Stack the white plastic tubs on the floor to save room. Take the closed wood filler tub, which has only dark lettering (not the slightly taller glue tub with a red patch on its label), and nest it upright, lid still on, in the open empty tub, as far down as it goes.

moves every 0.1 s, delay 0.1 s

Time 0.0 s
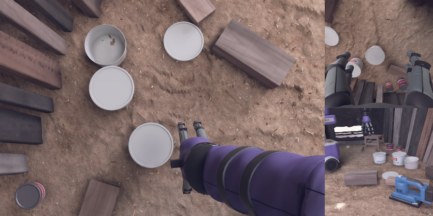C585 R517680237500600500507500400126t518426647i518574647m482574647r482426647e549540228

hold
Rt500498499i500503499m500503499r500497499
Rt500490495i500510495m500510495r500490495
Rt500481488i500520489m500520489r500480489
Rt500477483i500524484m500524484r500476484
Rt500482485i500519486m500519486r500481486
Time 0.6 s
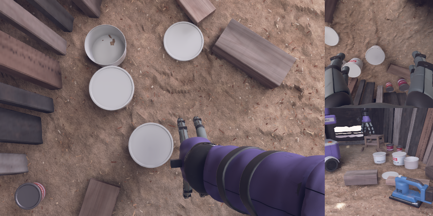C585 R517680237500600500507500400126t518408636i518591637m482591637r482409637e549540228

Rt500491491i500511491m500511491r500489491
Rt500497497
hold
Rt500501500i500499500m500499500r500501500
R499500500500505500500t500505504i500494504m500494504r500506504
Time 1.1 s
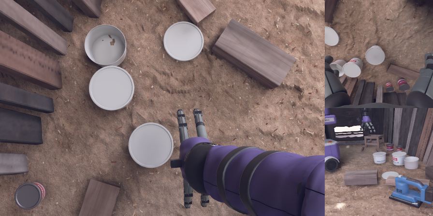C585 R517680237500600500507500400126t518399627i518602629m482602629r482398629e549540228

R497501499500514500500
R494502498500525500500t500506506i500495503m500495503r500505503
R492503497500537500500t500507505i500490507m500490507r500510507
R491503497500545500500t500502502i500498501m500498501r500502501
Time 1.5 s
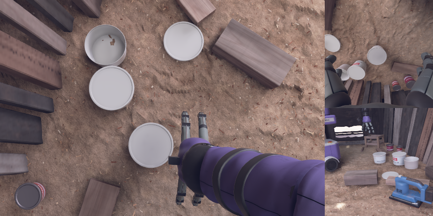C585 R516680237500600500486500401126t518404631i518596633m482596633r482404633e547541227

R491504497500548500500
R491505497500549500500
R490506497500550500500
R490506498498550499500
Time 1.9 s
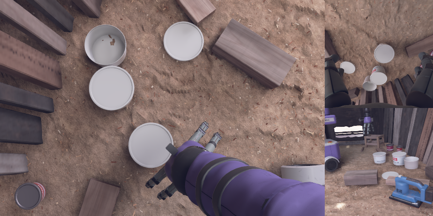C585 R512682235500600500425500434126t518406634i518593634m482593634r482407634e540542221

R492507498495550499500
R492508499490550500500
R493508500484549501500
R494509500481549505500
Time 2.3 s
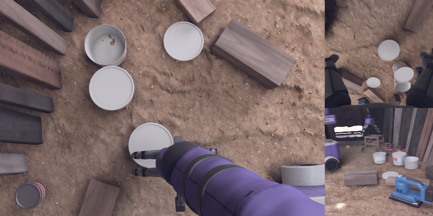C585 R508685234499600492400499506126t518406634i518594634m482594634r482406634e537547221

R495509500482550510500
R497509500485546513500
R498509500488541514500
R499509499490538514500
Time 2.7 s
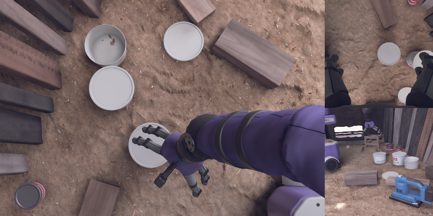C585 R505689234474593475430499572126t518406634i518594634m482594634r482406634e554555242

R500509498493536514500
R499507498496535514500e593578537
R498506499498535516500e579587519
R497508499501539518500e560593503
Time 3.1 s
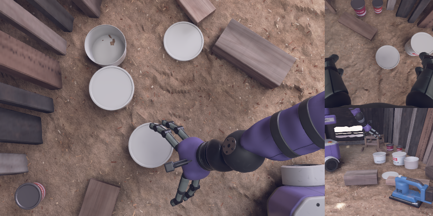C585 R504694233445583488480500598126t518406634i518594634m482594634r482406634e589579262

R495509499504544519500e532593492
R494509498506544519500e501587483
R495510497508540517500e473572479
R497509496508531512500e462548482
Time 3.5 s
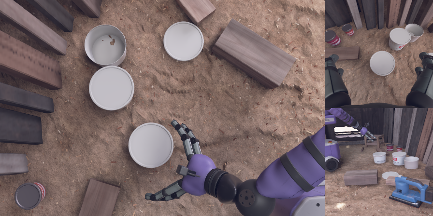C585 R502697235431566531542500591126t518406634i518594634m482594634r482406634e603617259

R498508497506520508500e465528486
R499506499504510504500e476512493
R499504499e484500498
R499503500e489494501
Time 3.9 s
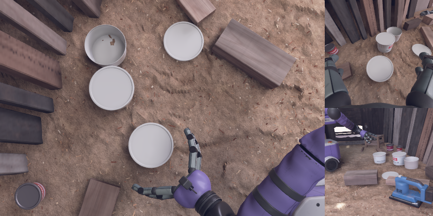C585 R501701235439553558569501572126t518406634i518594634m482594634r482406634e590631254

Re491494501
R500501500500500500500
hold
R500499500
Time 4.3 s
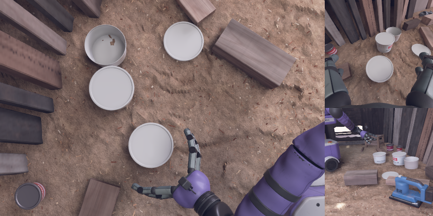C585 R501702235439553559569500572126t518406634i518594634m482594634r482406634e587629254

hold
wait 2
R500501500
R500507500e498505500
R500514500e498513500
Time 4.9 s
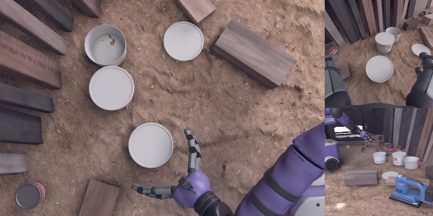C585 R501702235439553559569500572126t518406634i518594634m482594634r482406634e587630254

R500520500e499520500
R500525500e499523499
R500525500e499523499
R500522500e500522500
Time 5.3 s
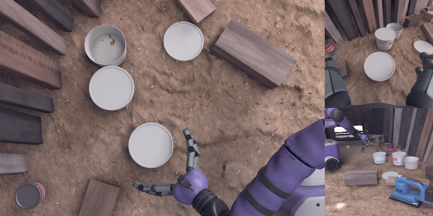C585 R501712235439553559569500572126t518406634i518594634m482594634r482406634e586637254

R500521500e500521500
R500520500e500520500
R500519500e500520500
R500519500e500520500
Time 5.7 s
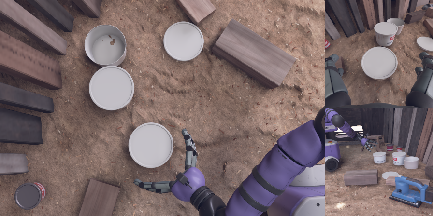C585 R501721235439553559569500572126t518406634i518594634m482594634r482406634e586647254

R500516500e500518501
R500510500e501514502
hold
hold
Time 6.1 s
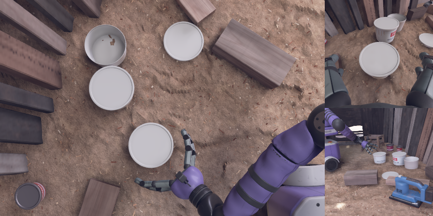C585 R501727235439553559569500572126t518406634i518594634m482594634r482406634e586655254

R500500500
hold
hold
R496507503t500506504i500496503m500496503r500504503e490496500
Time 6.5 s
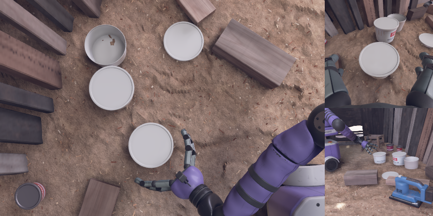C585 R501727235439553559569500572126t518406634i518594634m482594634r482406634e586655254

R492515507i500495503m500495503r500505503e480492499
R490520510t500505504e473489498
R489522512i500496503m500496503r500504503e470488497
R490519511t500504502i500490505m500490505r500510505e473491496
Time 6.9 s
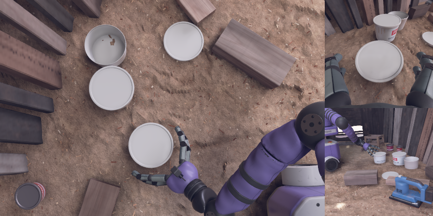C585 R497734238439553559569500572126t518412638i518589637m482589637r482411637e579652254

R492514508t500501500i500499501m500499501r500501501e484498496
R494510506i500501500m500501500r500499500
R496507503i500503499m500503499
Rt500499500
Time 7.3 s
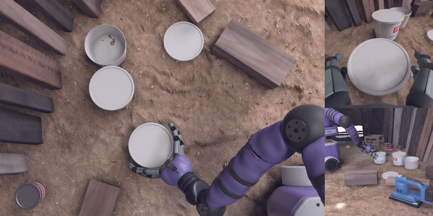C585 R494740241439553559569500572126t518413638i518587639m482587639r482413639e571651252

hold
Rt500501501i500496502m500496502r500504502
Rt500505503i500494504m500494504r500507504
Rt500505504
Rt500504503i500496503m500496503r500504503
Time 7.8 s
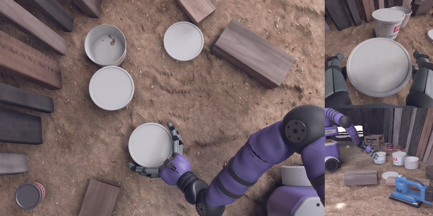C585 R494740241439553559569500572126t518416640i518583641m482583641r482417641e571651252

Rt500503502i500495503m500495503r500504502
Rt500504502i500494503m500494503r500504502
Rt500504502i500494503m500494503r500505503
Rt500503502i500495502m500495502r500503502
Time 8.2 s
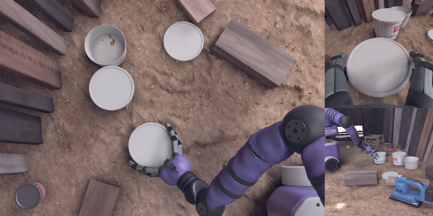C585 R494740242439553559569500572126t518421644i518577645m482577645r482422644e571651252

Rt500503502i500501500m500496502r500503502
R500500500t500503502m500497501r500504502
Rt500504502m500494501r500504502
Rr500504501
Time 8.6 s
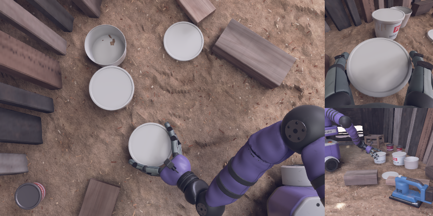C585 R494740242439553559569500572126t518424646i518578645m482573647r482426646e571651252

Rt500500499m500495500r500505500
Rm500496500
Rm500501500r500504500
Rt500500501r500504500
Rt500500501r500502500
Rt500516505i500481506m500481503r500517503
Rt500529506i500462508m500462503r500535504
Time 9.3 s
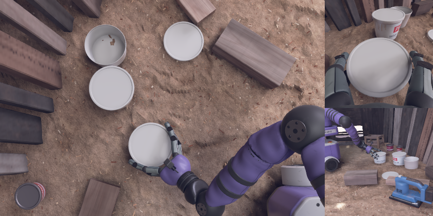C585 R494740242439553559569500572126t518423645i518578645m482569647r482432646e571651252

Rt500538505i500447506m500449499r500551500
Rm500449499
hold
hold
R500493501
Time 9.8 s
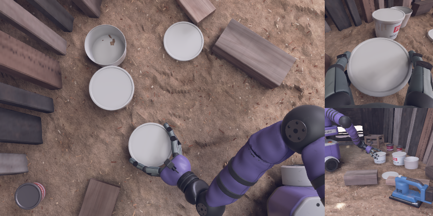C585 R494740241439553559569501572126t520428647i518575646m482566647r482435647e571651252

R500485501
R499473500
R499464500501501500500
R498453502501502500500
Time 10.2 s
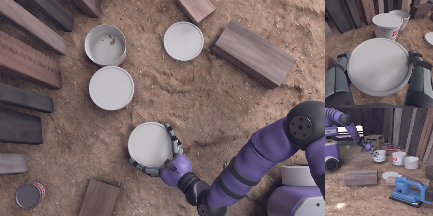C585 R494731242439553559570500572126t520428647i518575646m482566647r482435647e571644255

R496447506500503501500e505468509
R491452518500503501500
R486462531500503500500t498534504i501448505m501448498r501549499
R481476540501503500500
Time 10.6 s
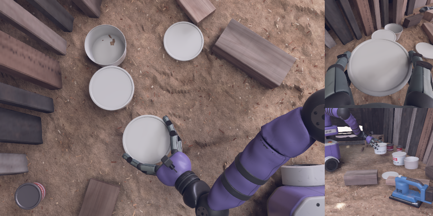C585 R490712250442553562573500568126t520428647i518575646m482566647r482435647e574629259

R479488545501504501500e502487502
R478495548500504501500i501449505m501448498r501550499e501493501
R478496548500503500500i501449505m501448498r501550499e498494500
R478497548501503500500i501449505m501448498r501550499
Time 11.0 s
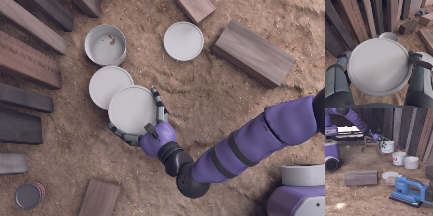C585 R481709270446553565577500564126t520428647i518575646m482566647r482435647e574625259

R478498548501503501500i501449505m501448498r501550499
R478497548500503501500i501449505m501448498r501550499
R478497547500503500500i501449505m501448498r501550499e486503495
R478497548501503500500i502449505m501448498r501549499e485508494
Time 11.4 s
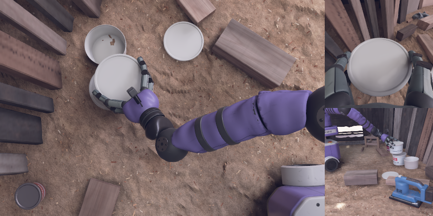C585 R472709289448553567579500561126t520428647i518575646m482566647r482435647e570624258

R478498547501503500500i502449505m502448498r502550499
R479498545501503500500i502449505m502448498r502550499
R481497541501503501500i502449505m502448498r502550499
R484500535500503501500i502449505m502448498r502550499
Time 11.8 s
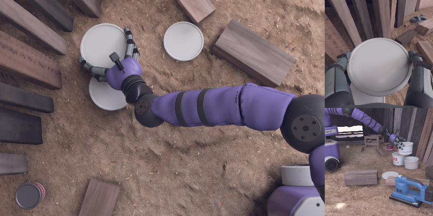C585 R462709312452552570582500557126t520428647i518575646m482566647r482435647e559629253

R487502529500503500500t498534504i502449505m502448498r502550499
R492509517i502449505m502448498r502550499
R497515507501501500500i502450505m502448498r502550499
R500514501501501500500i502450505m502448498r502550499
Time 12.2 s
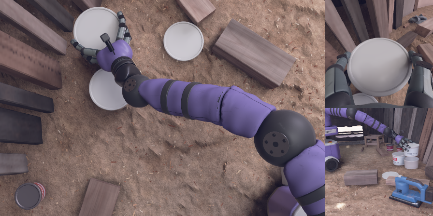C585 R458713320454553571584500554126t519428646i518575646m482566647r482435647e552634248

R500508500i502450506m502448499r502550499
R500504500i502450505m502448498r502550499
Ri502450505m502447498r502550499
R500499499i502450505m502447498r502550499
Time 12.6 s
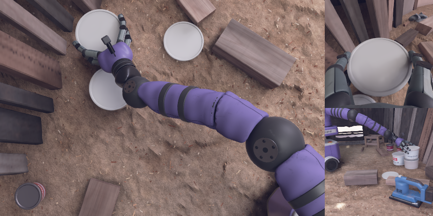C585 R458717320454552572584500554126t519428646i518575646m482566647r482435647e550639246

Ri502450505m502448498r502549499
Ri502450505m502448498r502550499
Ri502450505m502447498r502550499
Ri502450505m502447498r502550499
Ri502450505m502447498r502550499
Ri502450505m502448498r502549499
R500496500i503450505m502448498r502549499
Rt497533504i503450505m502447498r503550499
Ri503450505m503447498r503550499
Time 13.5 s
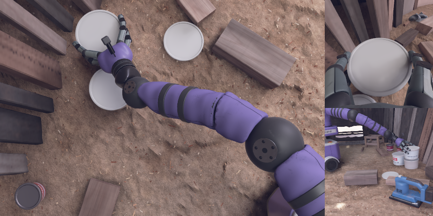C585 R458717320454552572584500554126t519428646i518575646m482566647r482435647e550640245

Ri503450505m503447498r503549499
Rt498534505i503450506m503447499r503549500
R500499499i503450505m503447498r503549499
R500501498500500501500i503450505m503447498r503550499
R500503497i503450505m503447498r503550499
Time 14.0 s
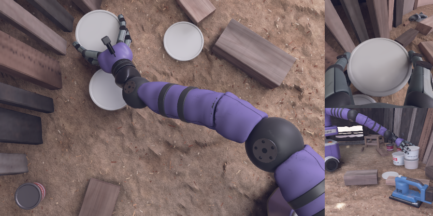C585 R458718320454552572584500554126t518428646i518575646m482566647r482435647e550640245

R500504498500500501500i503450505m503447498r503550499
R499504499i503450505m503447498r503550499
R500504499i503450505m503447498r503550499
R501504499i503450506m502447498r503550499
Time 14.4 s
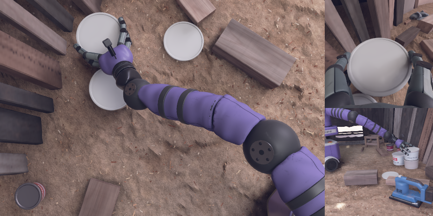C585 R458721319454552572584501554126t518428646i518574646m482566647r482435647e549643244

R502504501i503451506m502447498r503550499
R503504502i503451506m502447498r502550499
R504504502i503451506m502447498r502550499
R505504503i503451506m502447498r502550499
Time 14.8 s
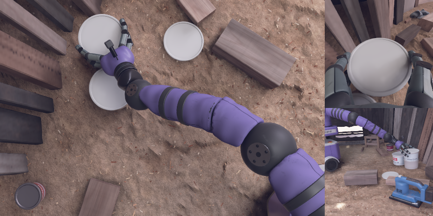C585 R459724320454552572584501554126t518428646i518575646m482566647r482435647e549645243

R506504503i503451506m502447498r502550499
R506504503i503451506m502447498r502550499
R505503503i503451506m502447498r502550499
R505502503i503451506m502447498r502550499
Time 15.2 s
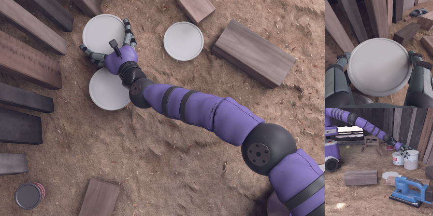C585 R461727321454552572584501554126t518428646i518575646m482566647r482435647e550647243

R505502502i502451506m502447498r502550499
R505503502i502451506m502447498r502550499
R503504502i502451506m502447498r502550499
R503503502i502451506m502447498r502550499
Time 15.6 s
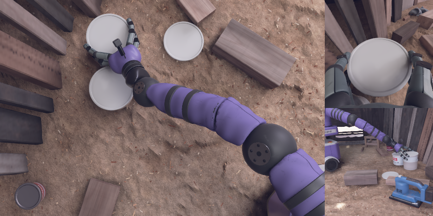C585 R463729322454552572584501554126t518428646i518575646m482566647r482435647e551649243

R503504501i502451506m502447498r502550499
Ri502451506m502447498r502550499
R502505500t498534505i502451505m502447498r502549499
Ri502452505m502447498r502549499
Ri502452505m502447498r502550499
Ri502452505m502447498r502549499
R502506500i502452505m502447498r502549499
Ri502452506m502447498r502549500
Ri502452506m502447498r502549500
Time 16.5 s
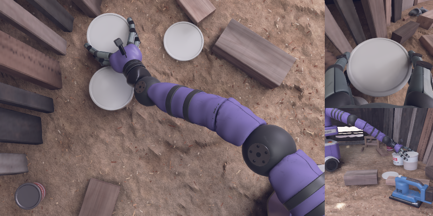C585 R463729323453552572584502554126t519427646i518574646m482565647r482435647e551650242

Ri503452505m502447498r502549499
Ri503453505m502447498r502550499
Ri503453506m502447498r502550499
R502506499500499500500i503453506m502447498r502550499
R502506499500497500500i503453506m502447498r502550499
R502505499499496499500i503453506m502447498r502550499
R502506499499495499500i503453506m502447498r503550499
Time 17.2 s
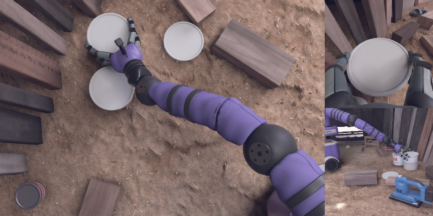C585 R463729323452551571583502556126t519427646i518574646m482566647r482435647e552649243

R502506499500494500500i503453506m502447498r503550499
R502506499500494500500i503453506m503447498r503550499
R501505498500494500500i503453506m503447498r503550499
R501505498499494499500i503453506m503447498r503550499
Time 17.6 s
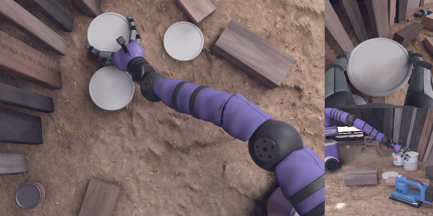C585 R464729323447551568580502560126t519427646i518574646m482566647r482435647e554649245

R501506498499494499500i503453506m503446498r503550499
R501506498500494500500i503453506m503446498r503550499
R501505498500495500500i503453506m503447498r503550499
Ri503453506m503446498r503550499
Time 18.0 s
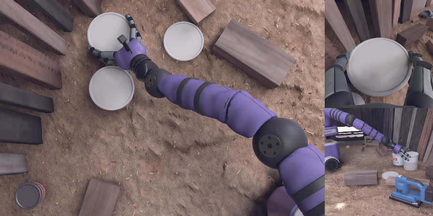C585 R464729323442551564575501566126t519427646i518574646m482566647r482435647e557649246

R500506497i503453506m503446498r503550499
Ri503453506m503446498r503550499
Ri503453506m503446498r503550499
Ri503453506m503446498r503550499
Ri503453506m503446498r503550499
R500506497499500500500i503453506m503446498r503550499
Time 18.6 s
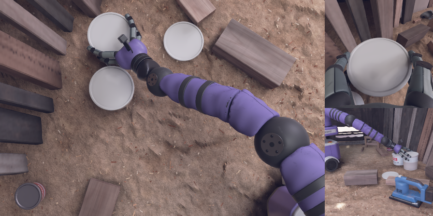C585 R464729323442551563574501567126t519427646i518574646m482566647r482435647e557649246

R500507497499502500500i503453506m503446498r503550499
R500508497500503499500i503454506m503446498r503550499
R500508497499504499500i503454506m503446498r503550499
R500508496499505500500i503454506m503446498r503550499
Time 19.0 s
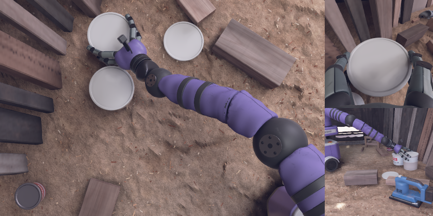C585 R464729323443551565576501565126t519427646i518574646m482566647r482435647e556649246

R500508496500506500500i503454506m503446498r503550499
R500509496499506500500i503454506m503446498r503550499
R500509496499506499500i503454506m503446498r503550499
R500509496499506499500i503454506m503446498r503550499
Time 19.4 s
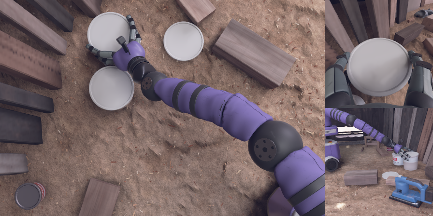C585 R464729324448551568580502560126t519427646i518574646m482566647r482435647e554650244

R500509496499506500500i503454506m503446498r503550499
R500508496499506500500i503454506m503446498r503550499
R500509495499506499500i503454506m503446498r503550499
R500509495499506499500i503454506m503446498r503550499
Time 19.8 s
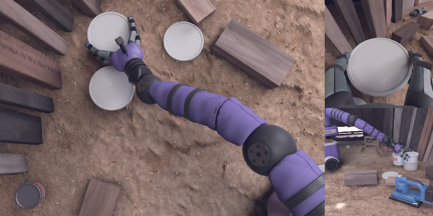C585 R464729324453551572584502554126t519427646i518574646m482566647r482435647e551650242

R500509495499506500500i503454506m503446498r503550499
Ri503454506m503446498r503550499
R500509496499503500500i503454506m503446498r503550499
Ri503454506m503445498r503550499
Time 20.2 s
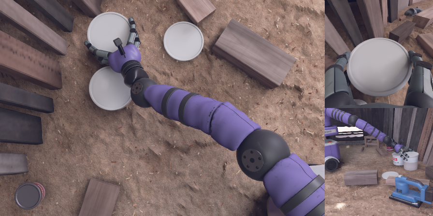C585 R464729323457551575587501549126t519427646i518574646m482566647r482435647e548651240

Ri503454506m503445498r503550499
Ri503455506m503445498r503550499
Ri503455506m503445498r503550499
Ri503455506m503445498r503550499
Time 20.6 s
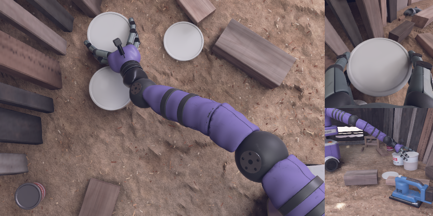C585 R463729324458551575588502548126t519427646i518574646m482566647r482435647e548651239

R501508496i503455506m503445498r503550499
R501507496i503455506m503445498r503550499
R500508496t498517504i502477506m502472503r502526503
Rt500499500i500500501m500500501r500500501
Ri500501500m500501500r500499500
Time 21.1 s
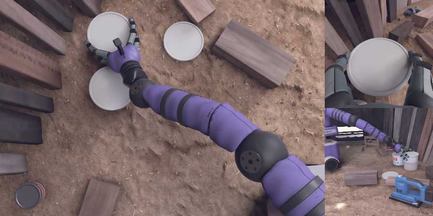C585 R463729324459551575588501547126t519427646i518575646m482566647r482434647e548651239

Rt500499500i500501500m500501500r500499500
Rt500499500m500501500r500499500
Rt499499500i500501499m500502500r500498500
Rt499494497i500506496m500511497r500489497
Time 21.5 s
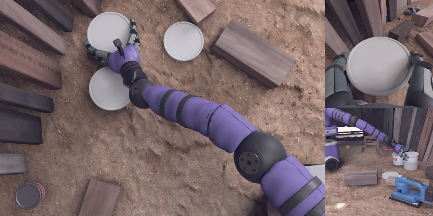C585 R463730323459551575588502547126t519423645i518578645m482569647r482432647e548652239

Rt499494497i500507495m500511496r500489496
Ri500506495r500491496
Rt500500499i500501499
Rt500502501i500498502
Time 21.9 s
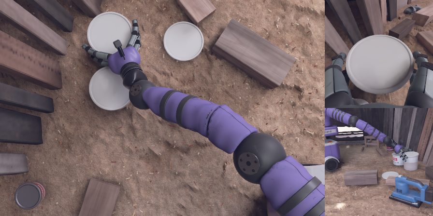C585 R463731323459552575588502547126t518417642i518584640m482579644r482422644e547652239

Ri500496503
R502498497t500497498i500501500m500505497r500495497
R505493492t500493495i500505496m500508495r500492495
R508485487m500507495
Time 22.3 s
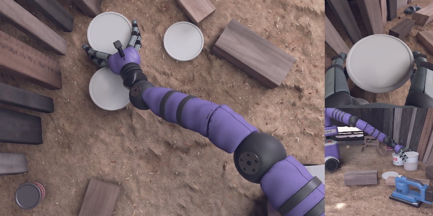C585 R464731322459552575588502547126t518418642i518583642m482581643r482419642e548651239

R511478481
R512471478
R512465478
R511465481
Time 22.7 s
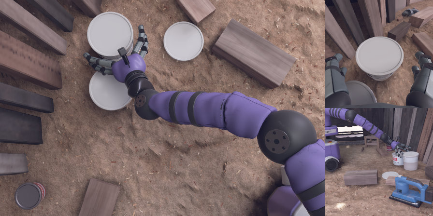C585 R468722314459552575588502547126t518412638i518588638m482588638r482412638e557638250

R509469485e514471511
R506477489e510481507
R503486494
R501493497
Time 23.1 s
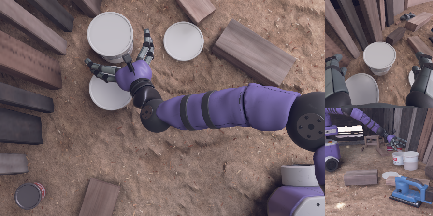C585 R472709307459552575588502547126t518412638i518588638m482588638r482412638e563625255

hold
R500499500
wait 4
R500501500
hold
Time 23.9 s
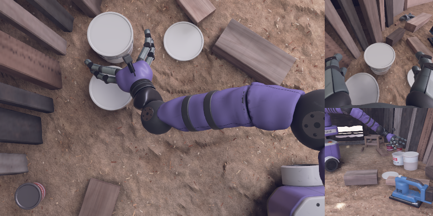C585 R472707307459552575588502547126t518412638i518588638m482588638r482412638e564624256

hold
hold
hold
hold
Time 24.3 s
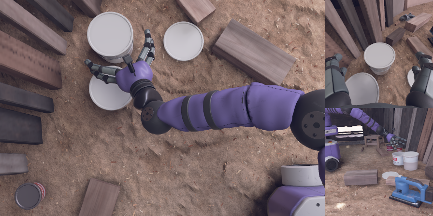C585 R472707307459552575588502547126t518412638i518588638m482588638r482412638e564624256

hold
hold
hold
hold
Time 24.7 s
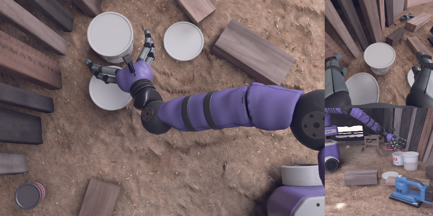C585 R472707307459552575588502547126t518412638i518588638m482588638r482412638e564624256

done
